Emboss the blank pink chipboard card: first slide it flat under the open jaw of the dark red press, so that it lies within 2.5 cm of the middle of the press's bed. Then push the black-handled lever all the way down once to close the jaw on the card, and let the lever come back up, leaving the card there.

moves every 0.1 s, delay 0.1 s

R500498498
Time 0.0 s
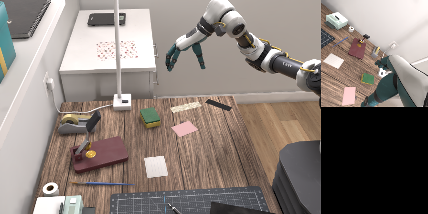C537 R525651508500600500400500492096t515488623i521606624m504606625r487607622l472604602e600658540

Rm500498500
Ri498500500m500481499r500489501l500498501
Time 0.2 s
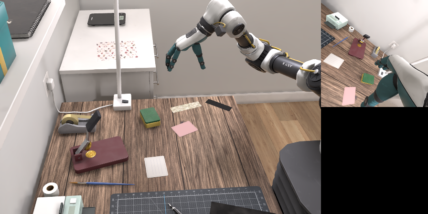C537 R525651508500600500400500492096t515488623i521606624m504606625r487607622l472604602e600658539

Ri496500500m500456485r500458494l502476507
R501497499i495500500m502445462r502437467l506446496
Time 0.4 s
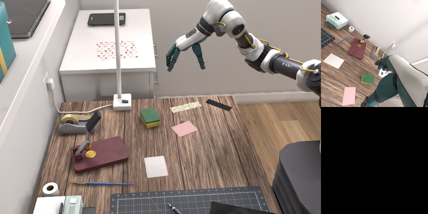C537 R525651508500600500400500492096t515488623i520606624m504593625r487599622l472602604e600658539

Rm502460457r503451448l507440468
Ri498500500m502484470l505463455
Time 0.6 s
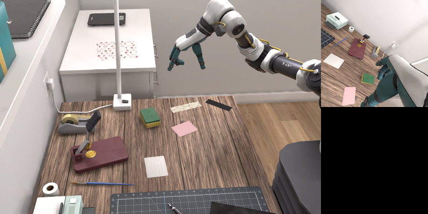C537 R525651508500600500400500492075t515488623i517605624m505552598r489549601l476561605e600658539

Rl501490466
Rm500499494l500500486
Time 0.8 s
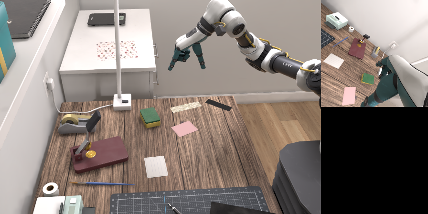C537 R525651508500600500400500492071t515488623i516605624m506544580r490540572l479538570e600658540

Rt500501500i500499500m500500496r500500495l500501494
R497503500500498500500t500512501i500489501m500500497
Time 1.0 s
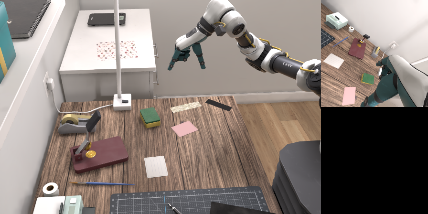C537 R525651508500600500400500492072t515488623i515605624m506543577r490540570l478538562e600658540

R491512502500494499500t500509501i500491501
R483525507499489498500t500507501i500492501
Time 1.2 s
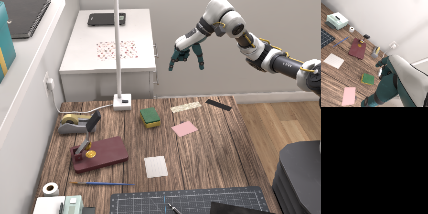C537 R525652508500600500400500491061t515495624i515598625m506544575r490540567l479539560e600658540

R476538511498485497500
R474547516499483498500t500508501i500491501m500500499r500501499l500500499
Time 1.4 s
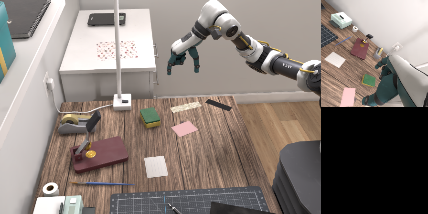C537 R521658510502600499402502483056t515498624i515594625m506544575r490540566l479539560e600660539

R476551517499483499500t500504500i500498500r500501500l501500500
R480552519500485501500t500509501i500491501m500500499r500500499l500500499
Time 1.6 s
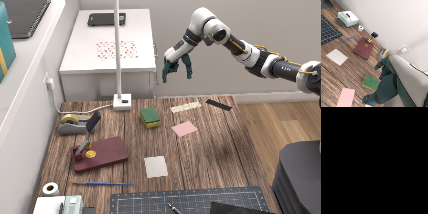C537 R516667513504600498404503472050t515502625i515590626m506544574r490540566l478539559e600664538

R484553519500487502500t500498500i500502500m500500501r500500501l501500500
R488554521501489502500t500498499m500500501
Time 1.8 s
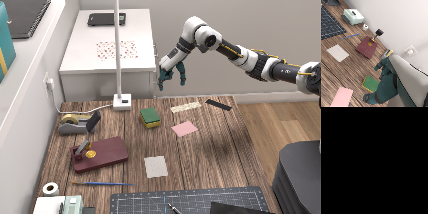C537 R512677516504600498407503463045t515505625i515587626m506544574r490540566l479539559e600668537

R491555522501490503500l500500501
R495549519501492503500i500502499
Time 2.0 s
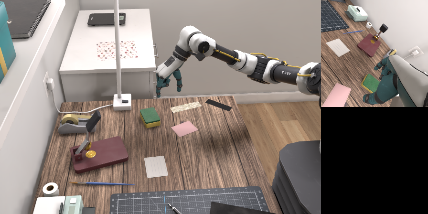C537 R510688521503600499410502456050t515502625i515590626m506544575r490540566l479539559e602670536

R498539516501494502500
R500523510
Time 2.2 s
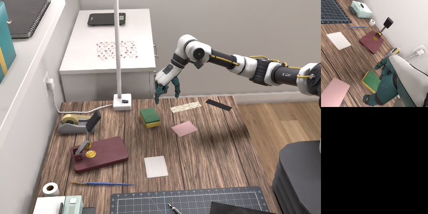C537 R509698524501600499413501451050t515502624i515591626m506544575r490540567l479539560e604673536

R501510504501499501500r500500499
hold
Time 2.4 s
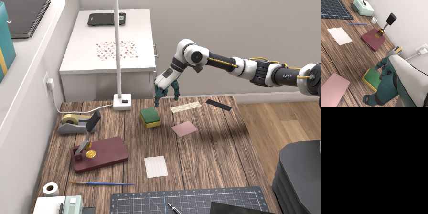C537 R508702526501600500414501450051t515502624i515591625m506544575r490540567l479539560e604674535

hold
hold
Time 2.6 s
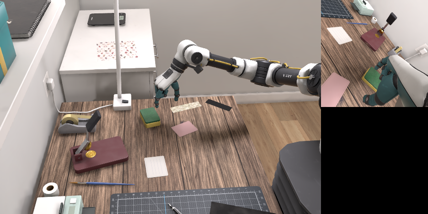C537 R508702526500600500414500450051t515502624i515591625m506544575r490540566l479539560e605674535

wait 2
R501497499
R501496498
hold
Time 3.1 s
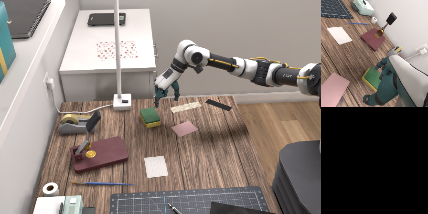C537 R508702526500600500413501450051t515502624i515591625m506544575r490540566l479539560e605674535

hold
hold
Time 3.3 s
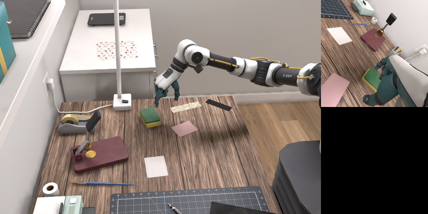C537 R508702526500600500413501450051t515502624i515591625m506544575r490540566l479539560e605674535

hold
R501499499
Re499500495
R501498499e499498493
Re499496493
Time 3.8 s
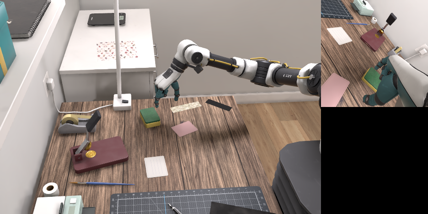C537 R508702526501600500413501450051t515502624i515591625m506544575r490540566l479539560e605674535

R502498499
hold
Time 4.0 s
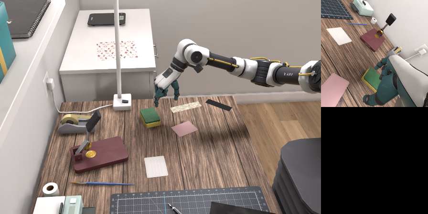C537 R508701526500600500414500450051t515502624i515591625m506544575r490540566l479539560e605673534

R501499499
R501498499
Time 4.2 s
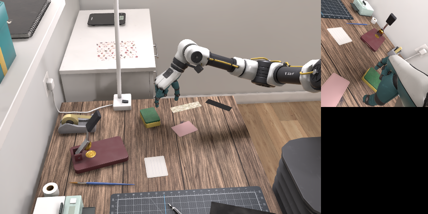C537 R509702526500600500413501450051t515502624i515591625m506544575r490540566l479539560e605673533

hold
hold
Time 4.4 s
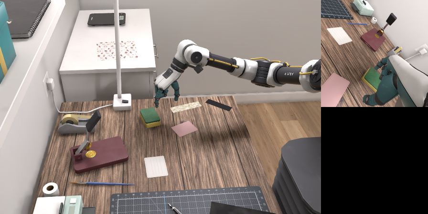C537 R508702526501600500413501450051t515502624i515591625m506544575r490540566l479539560e605673533

R510502495500499500500
R519508491
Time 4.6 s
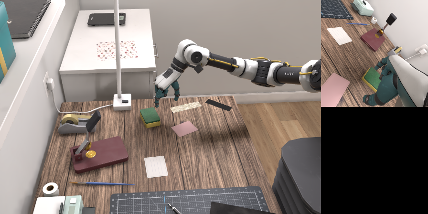C537 R509702526500600500413501450051t515502624i515591625m506544575r490540566l479539560e605673534

R527514487501499500500
R529518486
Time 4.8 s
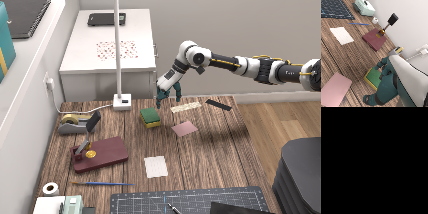C537 R511703525501600500414501449051t515502624i515591625m506544575r490540566l479539560e609671536

R529521485
R525524486e518443518
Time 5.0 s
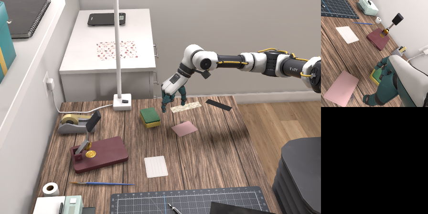C537 R517707523501600501414501449051t515502624i515591625m506544575r490540566l479539560e616663541

R522526488e505443512
R516524490499500500500e498459506
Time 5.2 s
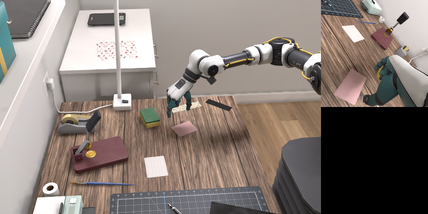C537 R522711520501600502414501449051t515502624i515591625m506544575r490540566l479539560e620652545

R512519493e500485502
R507511495e503505500
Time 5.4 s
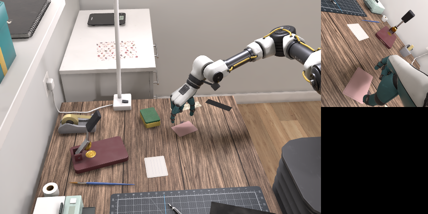C537 R525717518501600501414501449051t515502624i515591625m506544575r490540566l479539560e620643546

Re504509500
hold
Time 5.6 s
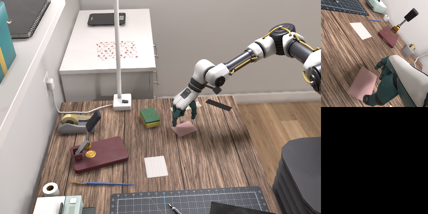C537 R526720517501600500414501449051t515502624i515591625m506544575r490540566l479539560e620643546

hold
hold
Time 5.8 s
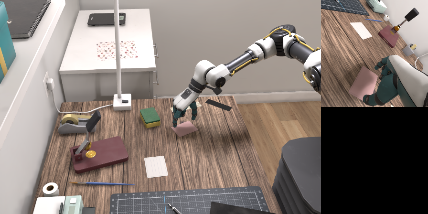C537 R527720517501600500414501449051t515502624i515591625m506544575r490540566l479539560e620644546

R501499499
R501501500
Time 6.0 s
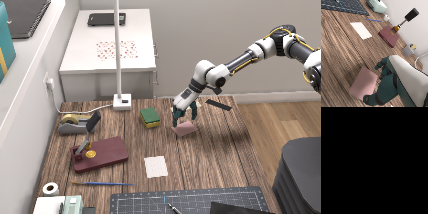C537 R527720517501600501414501449051t515502624i515591625m506544575r490540566l479539560e620644546

R501503499
R501505499
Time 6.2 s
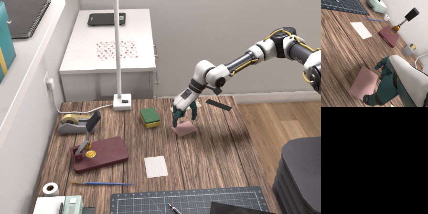C537 R527720518501600500414501449051t515502624i515591625m506544575r490540566l479539560e621646546

R500505498
R500505498
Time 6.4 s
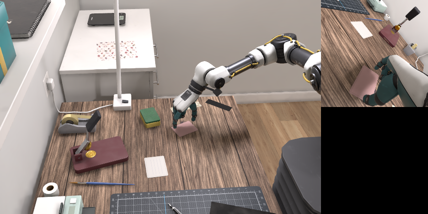C537 R527722518501600500414501449051t515502624i515591625m506544575r490540566l479539560e623652545

R501505498
R501505499
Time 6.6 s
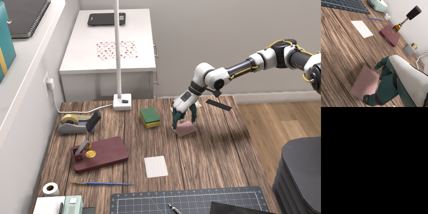C537 R526723517501600500414501449051t515502624i515591625m506544575r490540566l479539560e623657544

R501505499
R501505499
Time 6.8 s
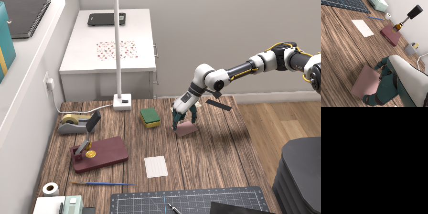C537 R527724517501600500414501449051t515502624i515591625m506544575r490540566l479539560e624659543

R501504499
R501504499
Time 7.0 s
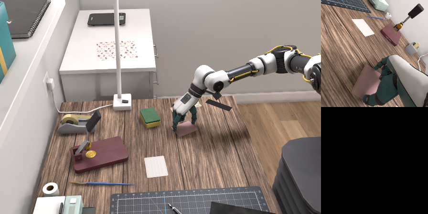C537 R527726517501600500414501449051t515502624i515591625m506544575r490540566l479539560e624662543

R500505499
R501505499
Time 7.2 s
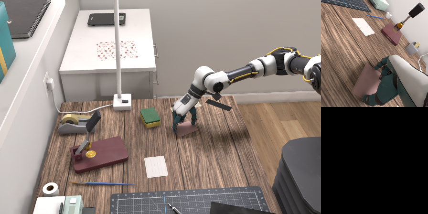C537 R527727517501600501414501449051t515502624i515591625m506544575r490540566l479539560e625664542

R501505499
R501498500
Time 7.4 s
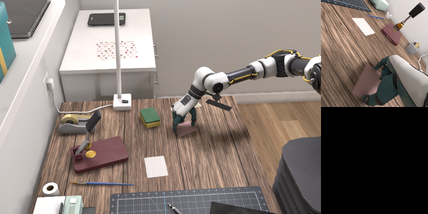C537 R526727517500600500414500449051t515502624i515591625m506544575r490540566l479539560e625666541

R501498500i500501500
Rt500500501
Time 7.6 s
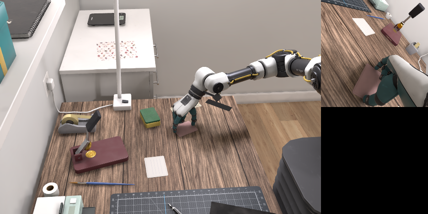C537 R527727517500600500414500449051t515502624i515591625m506544575r490540566l479539560e625666541

hold
hold
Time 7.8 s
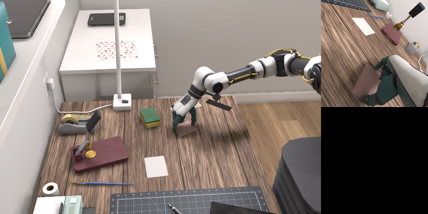C537 R526727517500600500414501449051t515501624i515591625m506544575r490540566l479539560e625665541

hold
R501500499
R501502499
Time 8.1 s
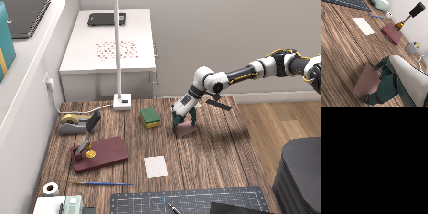C537 R526727517501600501414501449051t515502625i515592625m506544575r490540566l479539560e625665541

Rt500500499
Ri499501501
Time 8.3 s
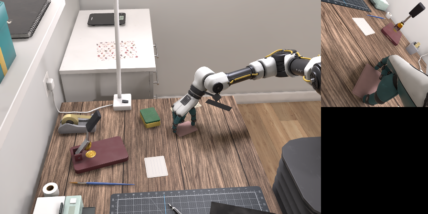C537 R526727517500600500414500449051t515501625i515591625m506544575r490540566l479539560e625666541

Ri500501501
Rt501501500
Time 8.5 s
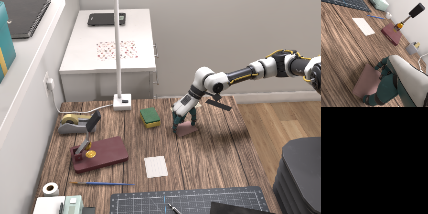C537 R526727517500600500414500449051t515501624i515591626m506544575r490540566l479539560e625666541

Ri500502500
R501503500t500504501i500501500
Rt500509500i500497500m500500498r500500499l500500498
R501504500t501513500i501492500m500500497r500500497l501500497
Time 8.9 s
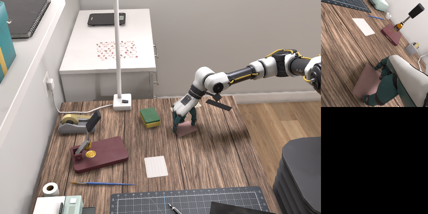C537 R526727517499600500414500449050t515502624i515590626m506544575r490540566l479539560e625666541

R501505500m500500497
R502506500t501510499m500500497r500500497l501501497
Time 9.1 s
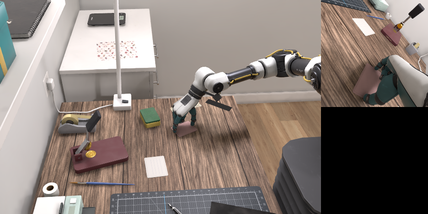C537 R526727517499600500414500449047t515505624i515590626m506544573r490540565l479539558e625666541

Rt501510498i501492500m500500497r500500497
Rm500500497l500500498
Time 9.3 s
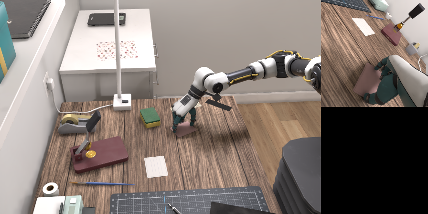C537 R526727517499600500414500449046t515506624i515590626m506544571r490540563l479539557e625667541

R502505500t501510498i501491501m500500497r500500497l500500498
hold
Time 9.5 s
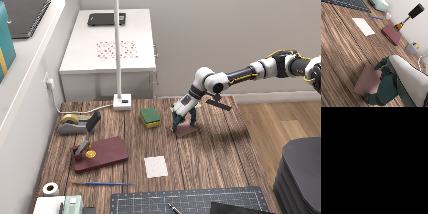C537 R526727517499600500414499449046t515507623i515591625m506544569r490540561l479540555e625666541

Rt500508498m500500497r500501497l500501498
hold
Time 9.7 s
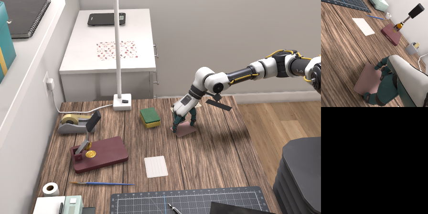C537 R526727517499600500414499449045t516508623i515591625m506544567r491540559l479540554e625666541

R501504499m500500497l500501498
R501500499r499501498
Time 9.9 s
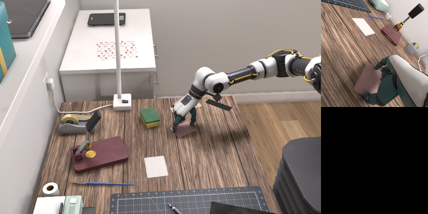C537 R526727517499600500414499449045t516508623i515592626m506544566r491541558l479540553e625666541

R500494499
R495486496m500501499r499501499l500501499
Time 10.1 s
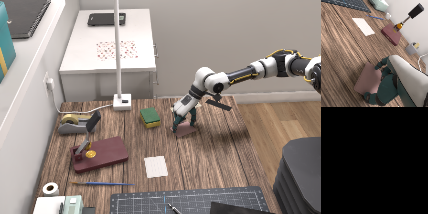C537 R526727517499600500414499449045t516508623i515592626m506544564r490541557l478541552e625666541

R488477493501501499500
R478467487500502499500
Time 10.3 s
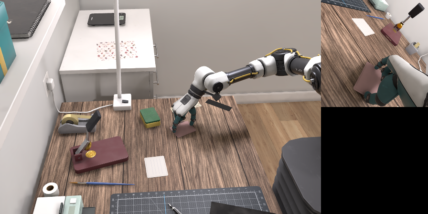C537 R526726517500600500414500449044t516509623i516593626m506544564r490542556l478541551e624665542

R469462483500503499500
R461470479500503500500
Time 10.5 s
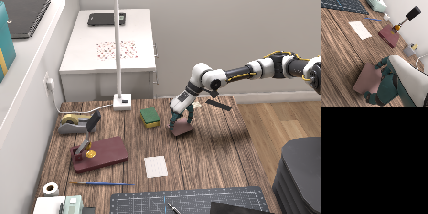C537 R522720515501600500414501450045t516509623i516593626m506545563r490542556l478542551e621669539

R457483477501504500500
R454494474501504500500
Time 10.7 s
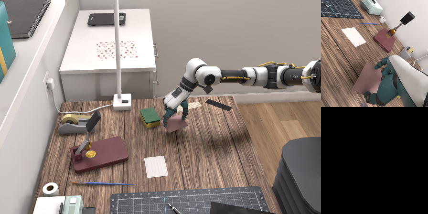C537 R515714512501600500412501452045t516509623i516593626m506545563r490542556l478542551e613680532

R451498471501505500500
R449500469501506500500
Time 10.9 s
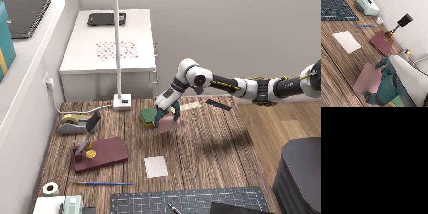C537 R507713507501600500411501454045t516509623i516593626m506545563r490542556l478542551e602690519

R447501469501506500500
R447501469501506500500
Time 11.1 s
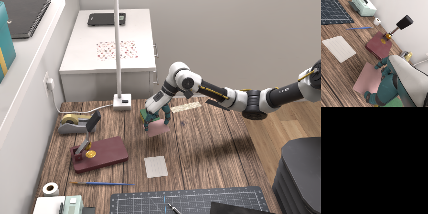C537 R497713501501600500410501457045t516509623i516593626m506545563r490542556l478542551e590694506

R447502471501505500500
R448504473501504501500
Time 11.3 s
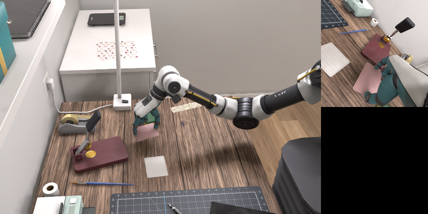C537 R487713495502600500408502460045t516509623i516593626m506545563r490542556l478542551e580693494

R448507476501503501500
R453511479
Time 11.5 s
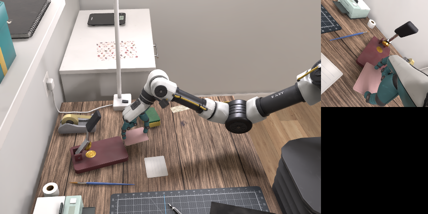C537 R477714490502600500407502463045t516509623i516593626m506545563r490542556l478542551e571688485

R460513484
R469513488
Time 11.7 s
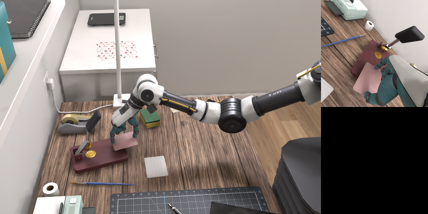C537 R467715485503600500407502464045t516509623i516593626m506545563r490542556l478542551e564681478

R477511493
R486508496
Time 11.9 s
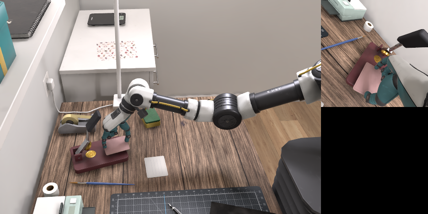C537 R460718482503600500407502464045t516509623i516593626m506545563r490542556l478542551e558673475

R494504499
hold
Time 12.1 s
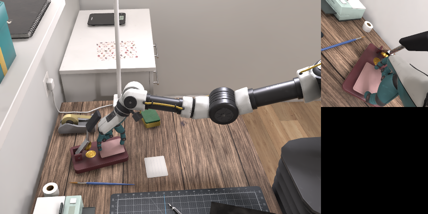C537 R457720481502600500407502464045t516509623i516593626m506545563r490542556l478542551e555666473

hold
hold
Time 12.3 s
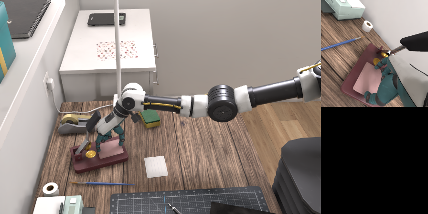C537 R456720481502600500407502464045t516509623i516593626m506545563r490542556l478542551e554665473

hold
hold
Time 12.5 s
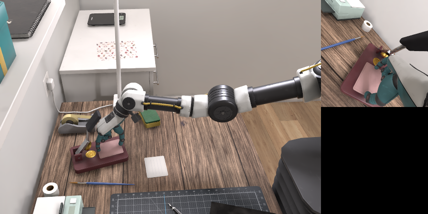C537 R456720481502600500407502464045t516509623i516593626m506545563r490542556l478542551e554665473

R503499500
R504499500
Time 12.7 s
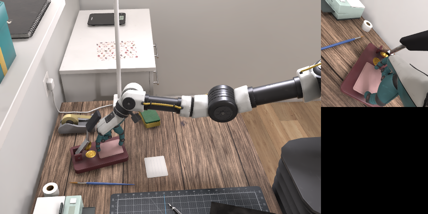C537 R456721481502600500407502464045t516509623i516593626m506545563r490542556l478542551e554665473

hold
hold
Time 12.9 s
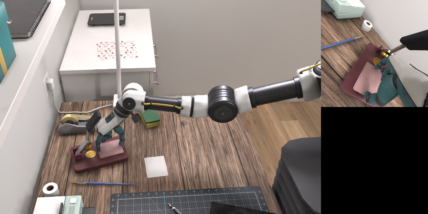C537 R456721482502600500407502464045t516509623i516593626m506545563r490542556l478542551e555666473

hold
R502498499500501500500
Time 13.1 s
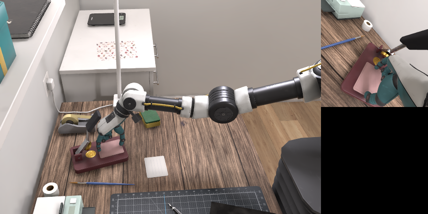C537 R457721482501600500407501464045t516509623i516593626m506545563r490542556l478542551e555666473

R502498499500501501500
R503499499
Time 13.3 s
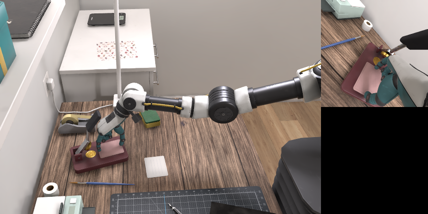C537 R457721482502600500406502465045t516509623i516593626m506545563r490542556l478542551e555666473

R503501499500500501500
R502502499
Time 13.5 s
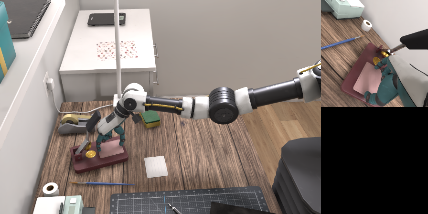C537 R457721482501600500406501465045t516509623i516593626m506545563r490542556l478542551e556668473

R502504499
R502505499
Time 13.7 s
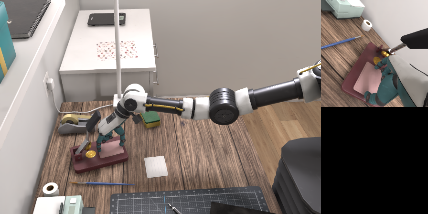C537 R457722482500600500406500465045t516509623i516593626m506545563r490542556l478542551e556668473

R502498499
hold
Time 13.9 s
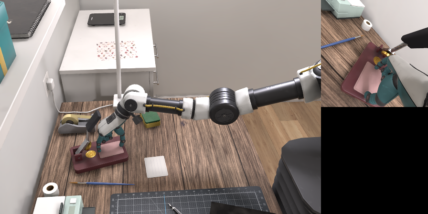C537 R456722482500600500406500465045t516509623i516593626m506545563r490542556l478542551e556668473

hold
hold
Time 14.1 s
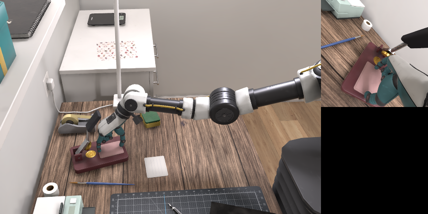C537 R457722482500600500406500465045t516509623i516593626m506545563r490542556l478542551e556668473

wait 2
R503497499t500503500i500493501r500501500
R503496499t500501500i500498500r500501500
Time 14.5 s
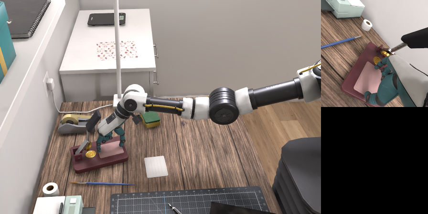C537 R456722482500600500406500465045t516510623i516593626m506545563r490542556l478542551e556668473

R502493499t501499501i500502500r500499500
R502492499t502499501i500502500r500499500
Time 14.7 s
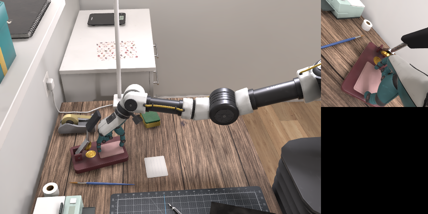C537 R457722482500600500406500465045t516509623i516593626m506545563r490543556l478542551e556668473

R502490499t500492501i500506500m500500502r500499501l500499501
R503490500500500501500t499484501i500511498m500499505r500498503
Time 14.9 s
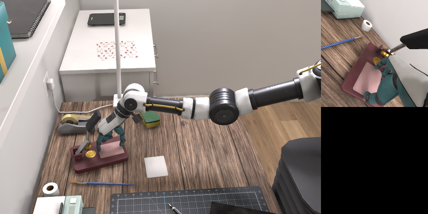C537 R457721482500600500406500465046t517509623i516595626m506545563r490542556l478542551e556668473

R511492503500500502500t498484500m500500506r500499506l501498505
R521495506499500503500t499488499m500500506l501499503
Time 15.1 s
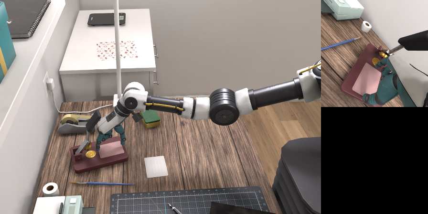C537 R457719482500600500406500465057t516500625i516600625m506544565r490541557l478541552e556669473

R532499510498500504500m500500505r500500503l501499505
R537501512498500505500t500497499m500499504r500500502l500499504
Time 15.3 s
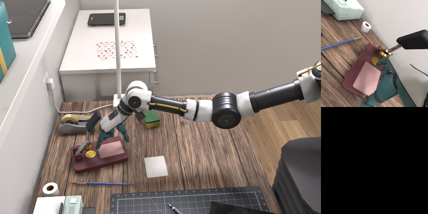C537 R460718483498600500406498465069t515491624i516605624m506544570r490540561l478540555e560676475

R537504512498500505500m500499503r500500502l500499504
R532505509498500504500r500500502l500500502
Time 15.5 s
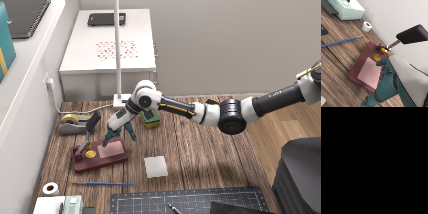C537 R466719485495600499406495465071t515489623i516605624m506544573r490540563l479539557e567685479

R522505506498500503500r500500502
R514503503r500500502
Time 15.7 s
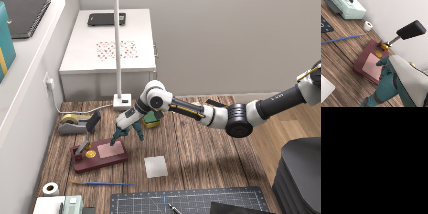C537 R472720487492600498407491465071t515488623i516605624m506543574r490540564l478539559e574692483

R507501501
hold
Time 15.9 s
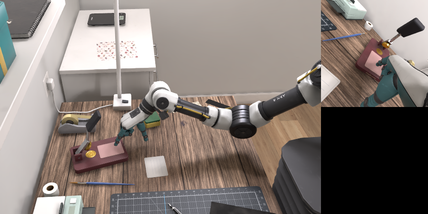C537 R475721488490599497407490466072t515488623i516605624m506543574r490540565l478539559e577694485

hold
hold
hold
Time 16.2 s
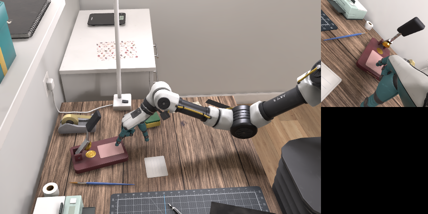C537 R476721488491599496407490466072t515488623i516605624m506543574r490540566l478539559e578695486

hold
R500498499
R499498499
hold
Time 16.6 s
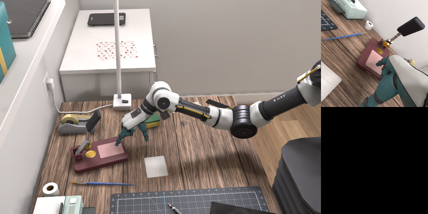C537 R475721488491599496407490466072t515488623i516605624m506543574r490540566l478539559e578695486

hold
hold
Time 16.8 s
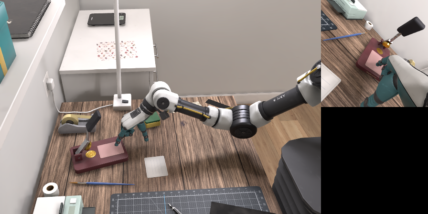C537 R475721488491599496407490466072t515488623i516605624m506543574r490540566l478539559e577694485

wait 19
R503500500500499501500
R504502500
R504504501
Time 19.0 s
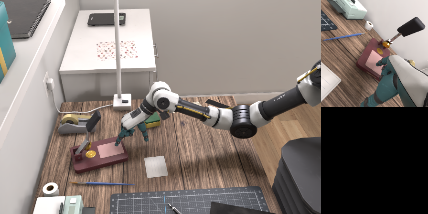C537 R475722488490599496407489465072t515488623i516605624m506543574r490540566l478539559e578694485

R502504500500499500500
R501505499
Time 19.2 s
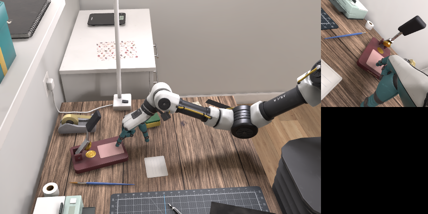C537 R476723489490599496407489465072t515488623i516605624m506543574r490540566l478539559e579695486

R501505499
R501505498
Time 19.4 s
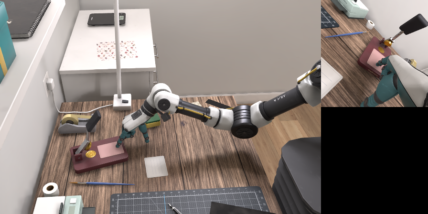C537 R476724489490599496407489464072t515488623i515606624m506543574r490540566l478539559e579695486

R502506499
R501497499
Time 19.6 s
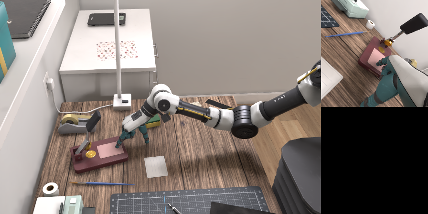C537 R476724489489599496407489464072t515488623i515607623m506543574r490540566l478539559e579695486

hold
Ri500497501
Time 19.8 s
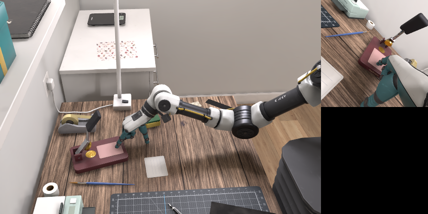C537 R476724489489599496407489464073t515488623i515608623m506543574r490540566l478539559e579695486

Ri500497501
hold
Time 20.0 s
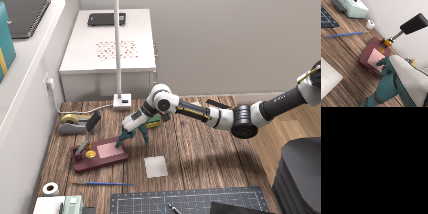C537 R476724489490599496407489464072t515488623i515606623m506543574r490540566l478539559e579695486

hold
R502499499
R501500499
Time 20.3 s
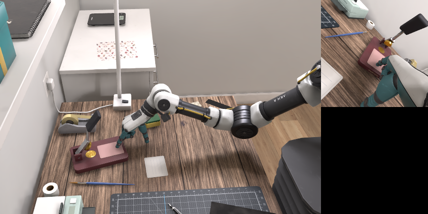C537 R476724489490599496407489464071t515488623i515605624m506543574r490540566l478539559e579695486

R496500497
R490500495
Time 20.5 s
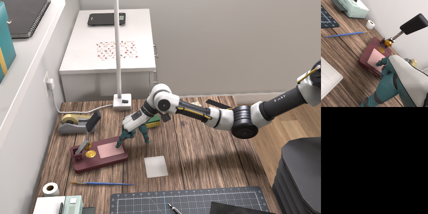C537 R476724489490599496407489464072t515488623i515605624m506543574r490540566l478539559e579695486

R483500492i500498500
R479500491i500497500
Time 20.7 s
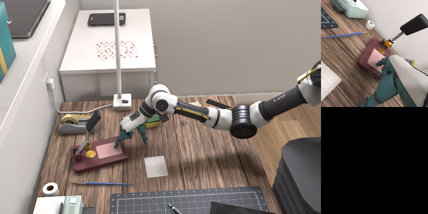C537 R473724488490599496407489464071t515488623i515605624m506543574r490540566l478539559e577694485

R477499490i500497501
R479499491i501497501
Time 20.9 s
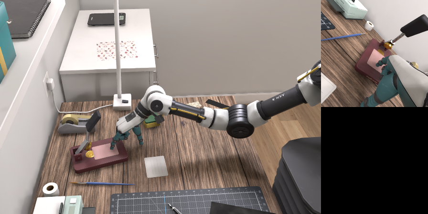C537 R469724486490599496407489464071t515488623i515603624m506543574r490540566l478539559e574692483

R483499492i501495502
R488500494i501495502
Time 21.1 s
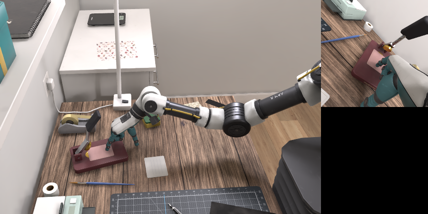C537 R465724484490599496407489464070t515488623i515602624m506543574r490540566l478539559e570688480

R494500496i500495501
R498501498i500495501
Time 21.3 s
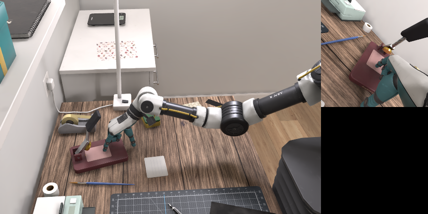C537 R463724483489599496407489464069t515488623i515600625m506543574r490540566l478539559e567685479

hold
hold
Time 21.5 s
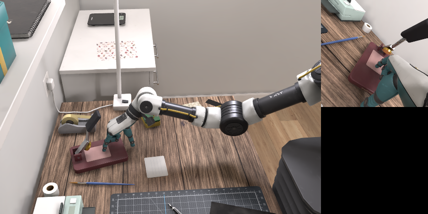C537 R462724483489599496407488464068t515488623i515598625m506543574r490540566l478539559e566685478

Ri501496501
hold
Ri501496501
Ri501495501
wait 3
Ri501494501
hold
hold
Ri500494502
hold
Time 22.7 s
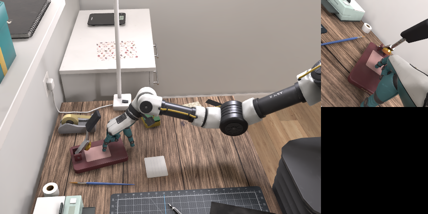C537 R462724483489599496407488464068t515488623i516597625m506543574r490540566l478539559e566685478

hold
hold
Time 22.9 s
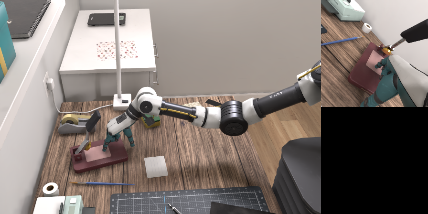C537 R462723483489599496407488464067t515488623i515597626m506543574r490540566l478539559e566685478

Ri501496500
Ri501497500
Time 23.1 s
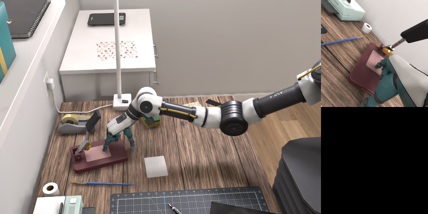C537 R462723483489599496407488464067t515488623i515596626m506543574r490540566l478539559e566685478

Ri501498500
hold
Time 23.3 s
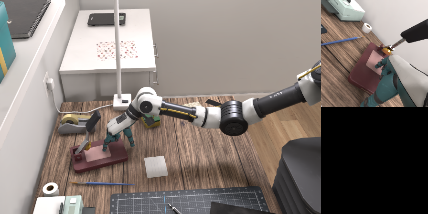C537 R462724483489599496407488464068t515488623i515598626m506543574r490540566l478539559e566685478

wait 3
Ri500496501
hold
R502501500i500495501
R502495500
R502488500
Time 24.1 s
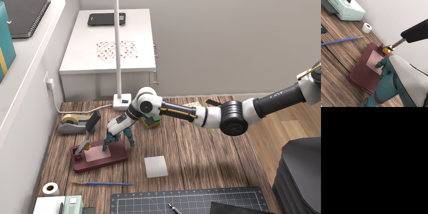C537 R462724483489599496407488464068t515488623i515597626m506543574r490540566l478539559e566685478

R501481500
R501475500i501503500
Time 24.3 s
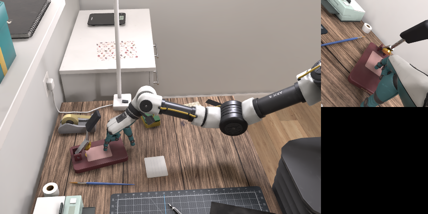C537 R462722483490599496407489464066t515488623i515593626m506543574r490540566l478539559e566685478

R507469502i500510498
R514464505i500511497
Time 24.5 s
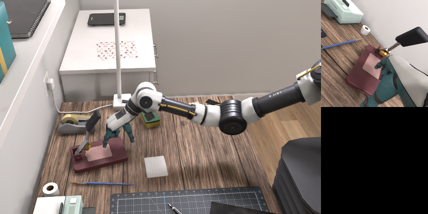C537 R462717483490599496407489464067t515488623i516596626m506543574r490540566l478539559e566684478

R519455507500500501500
R520447507
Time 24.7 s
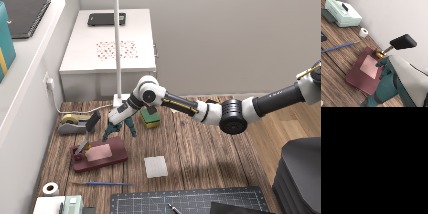C537 R465711485490599496407489464071t515488623i516603624m506543574r490540566l478539559e567684480

R517441505500500501500
R513440503
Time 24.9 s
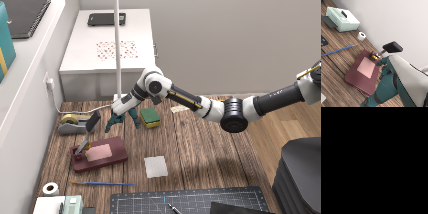C537 R469701486489599496407488464072t515488623i516605624m506543574r490540566l478539559e568685483

R505438500
R496440497499500500500
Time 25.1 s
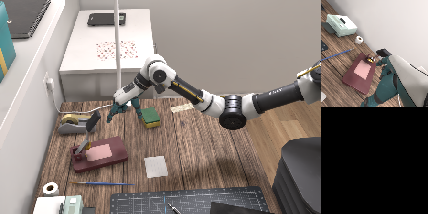C537 R471690487488599496407488464072t515488623i516605623m506543574r490540566l478539559e567683484

R479452491
R466471486
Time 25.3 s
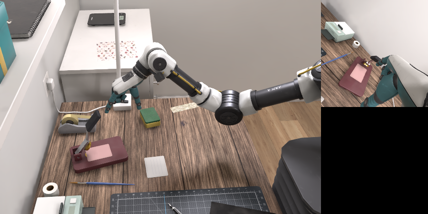C537 R469679486488599496407487465072t515488623i516605623m506543574r490540566l478539559e563678484

R466493485
R476509489
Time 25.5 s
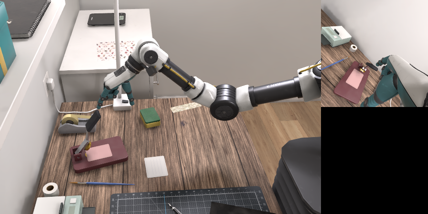C537 R462675484489599495407488464072t515488623i516605623m506543574r490540566l478539559e558670481

R489513494
R496507498
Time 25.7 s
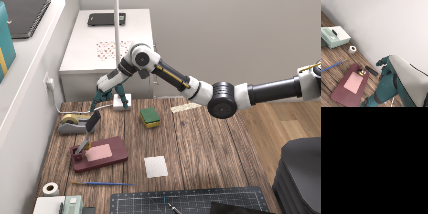C537 R458677482489599495407488464072t515488623i516605623m506543574r490540566l478539559e555665477

R500500499
hold
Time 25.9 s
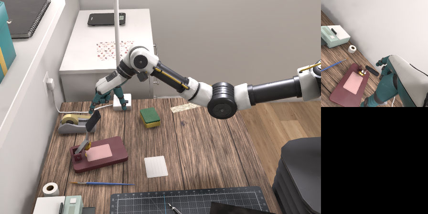C537 R457678482489599495407488464072t515488623i516605623m506543574r490540566l478539559e555665477

hold
hold
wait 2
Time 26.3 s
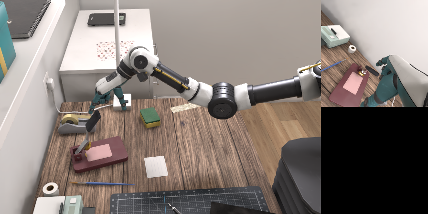C537 R457678482488599495407487464072t515488623i516605623m506543574r490540566l478539559e555665477

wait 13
R503508500500500501500
R506517501
R514523504500501500500
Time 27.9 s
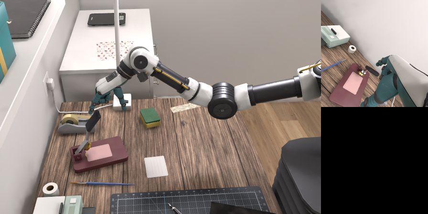C537 R457679482488599495407487464072t515488623i516605623m506543574r490540566l478539559e555666477

R521520507501501498500
R527521509502500496500
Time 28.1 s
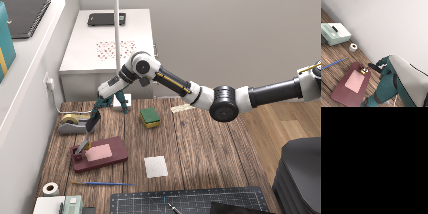C537 R459684482488599495407487465072t515488623i516606623m506543574r490540566l478539559e557670478

R529525509502500495500
R526529508501500495500
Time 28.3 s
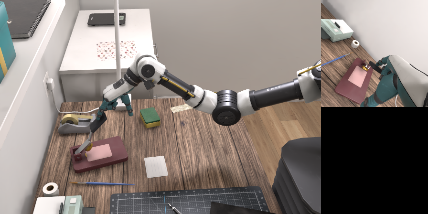C537 R464688484489599497407489465072t515488623i516606623m506543574r490540566l478539559e561676480

R523530507501500495500
R518529506502500496500i499499500
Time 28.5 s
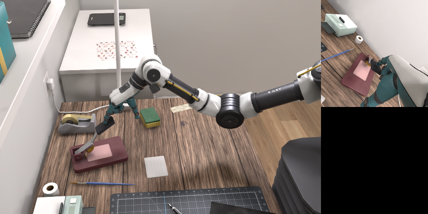C537 R469693486492600498407492465072t515488623i516606623m506543574r490540566l478539559e564681482

R514527504502500496500
R510524503501500496500
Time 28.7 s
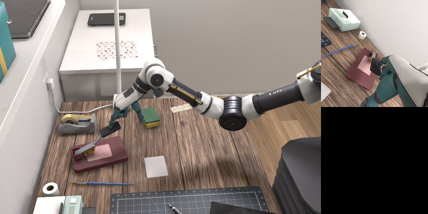C537 R472699488495600498406495465072t515488623i515606623m506543574r490540566l478539559e567684484

R508519502501500497500i500498501
R505515501i500497501
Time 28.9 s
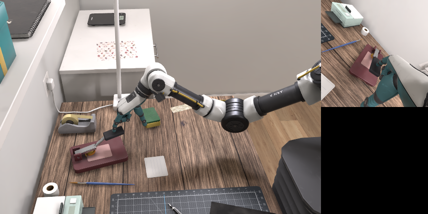C537 R474704488498600499406498465071t515488623i515605623m506543574r490540566l478539559e569686484

R504513500i501495501
R502512500i501495501
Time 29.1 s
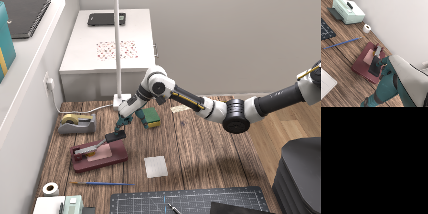C537 R475708489499600500406499465071t515488623i515604624m506543574r490540566l478539559e571688484

R503514500i501495502
R503517500i501493502
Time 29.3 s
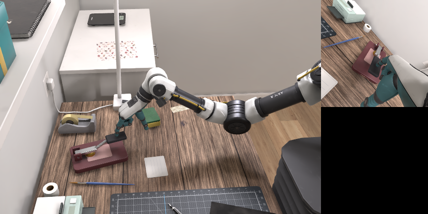C537 R475709489498600500406498465070t515488623i515603624m506543574r490540566l478539559e571688484

R503520500i501491503
Ri501489503
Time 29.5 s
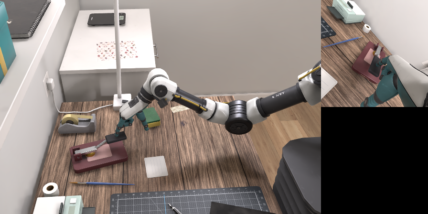C537 R476709489495600499406495465071t515488623i515604624m506543574r490540566l478539559e572689485

Ri501487503
R502518499
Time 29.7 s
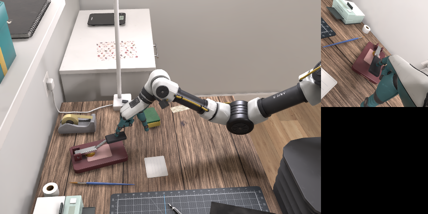C537 R476710489493600499407493465071t515488623i515605624m506543574r490540566l478539559e573690485

hold
hold
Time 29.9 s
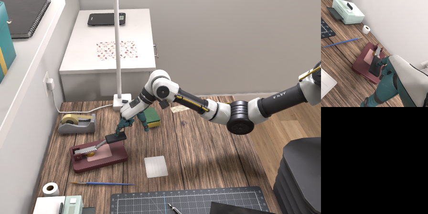C537 R476710489492600498407492465071t515488623i515604624m506543574r490540566l478539559e573690486

hold
hold
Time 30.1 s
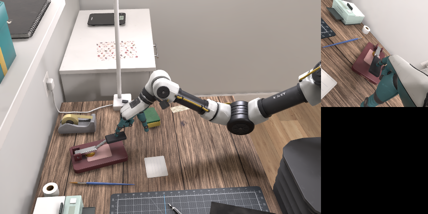C537 R476710489492600498407492465071t515488623i514604624m506543574r490540566l478539559e574691486

hold
Ri502487504
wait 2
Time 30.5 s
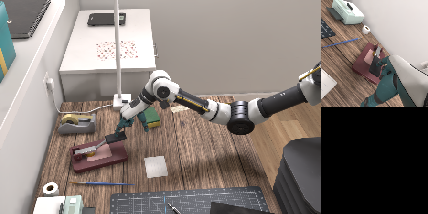C537 R476710489492600498407492465071t515488623i514604624m506543574r490540566l478539559e574691486

Ri503487503
hold
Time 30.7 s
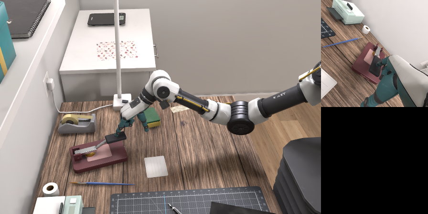C537 R476710489492600498407492465071t515488623i515605624m506543574r490540566l478539559e574691486

R501508499502500490500
R499493498503500486500
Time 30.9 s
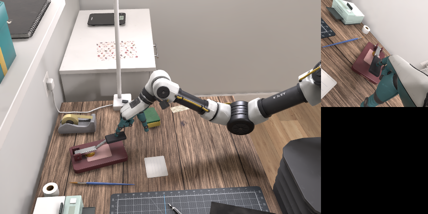C537 R476710489492600498407492465071t515488623i515605624m506543574r490540566l478539559e574691486

R495479496
R491470494502500492500
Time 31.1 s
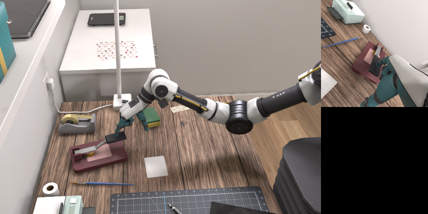C537 R475709489497600499406496465071t515488623i516604624m506543574r490540566l478539559e571689485

R486462493500500499500
R481458491499500503500i500498501
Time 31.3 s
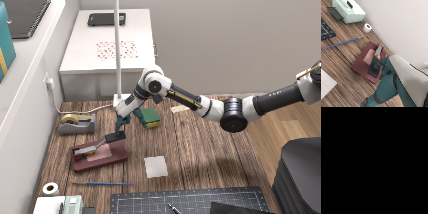C537 R474705488503600500406503465066t515488623i517594627m506543574r490540566l478539559e567684483

R475461489498500505500i499499500
R470465488498500505500
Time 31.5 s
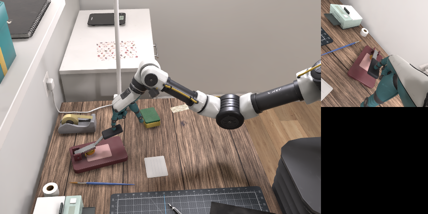C537 R470697487501600499406501465065t515488623i517593627m506543574r490540566l478539559e563679481

R468471487499500505500i499501499
R469476487499500504500i499503499
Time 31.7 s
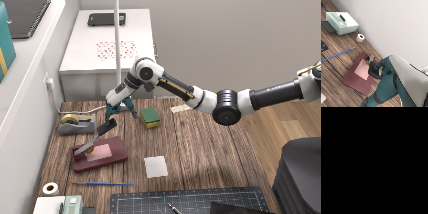C537 R464691485498600498406497465065t515488623i517592627m506543574r490540566l478539559e559672479

R477475490499500503500
R489469495i499501500
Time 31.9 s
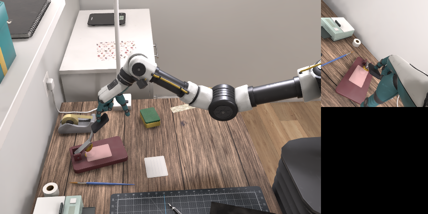C537 R458686482495600497407495465066t515488623i516594626m506543574r490540566l478539559e555665476

R507466502
R527468509i500504500
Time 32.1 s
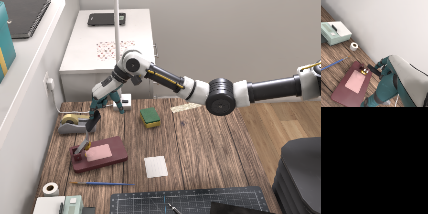C537 R455681481495600496407493465067t515488623i515595626m506543574r490540566l478539559e553659475

R542474515i500509498
R552482519i500509498
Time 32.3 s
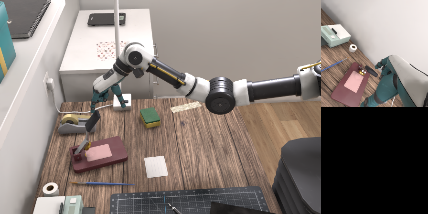C537 R458675483494600496407493465067t515488623i515596626m506543574r490540566l478539559e553660477

R555488519
R551493517
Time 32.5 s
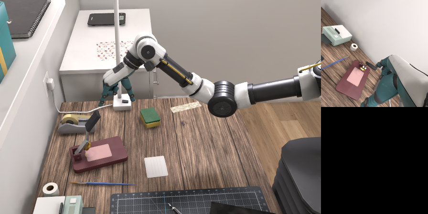C537 R467671486493600497407492465070t515488623i515602625m506543574r490540566l478539559e557667481

R539496513
R523497507
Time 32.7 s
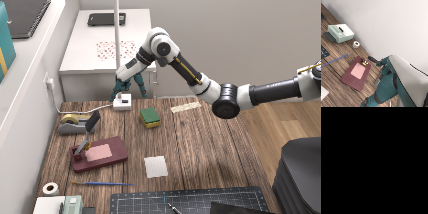C537 R477670490493600497407492465071t515488623i515605624m506543574r490540566l478539559e562674488

hold
hold
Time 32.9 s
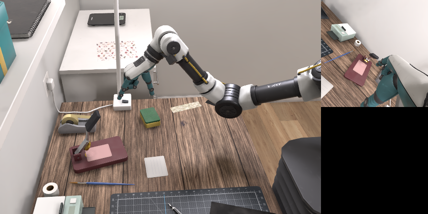C537 R482670492493600497407493465072t515488623i515605624m506543574r490540566l478539559e565676492

hold
hold
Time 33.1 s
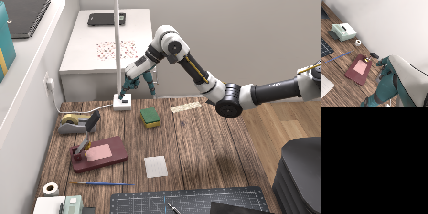C537 R482670492494600496407493465072t515488623i515605624m506543574r490540566l478539559e565676492

hold
hold
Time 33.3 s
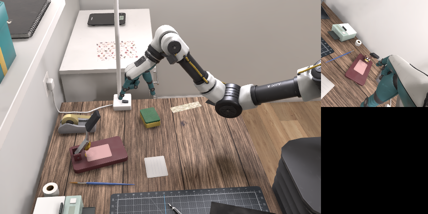C537 R482670492494600496407493465072t515488623i515605624m506543574r490540566l478539559e565676492

hold
hold
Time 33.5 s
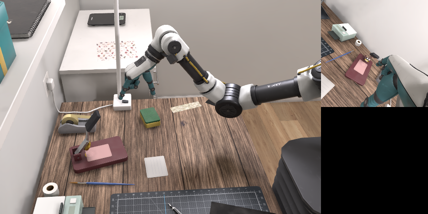C537 R482670492494600496407493465072t515488623i515605624m506543574r490540566l478539559e565676492

hold
hold
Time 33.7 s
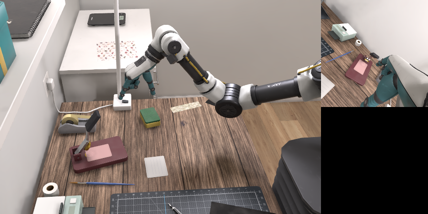C537 R482670492494600496407493465072t515488623i515605624m506543574r490540566l478539559e565676492

hold
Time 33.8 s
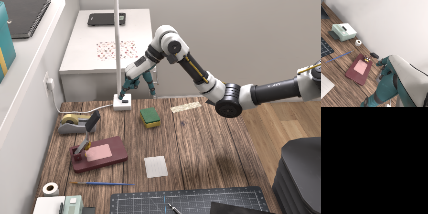C537 R482670492494600496407493465072t515488623i515605624m506543574r490540566l478539559e565676492

hold
hold
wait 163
done
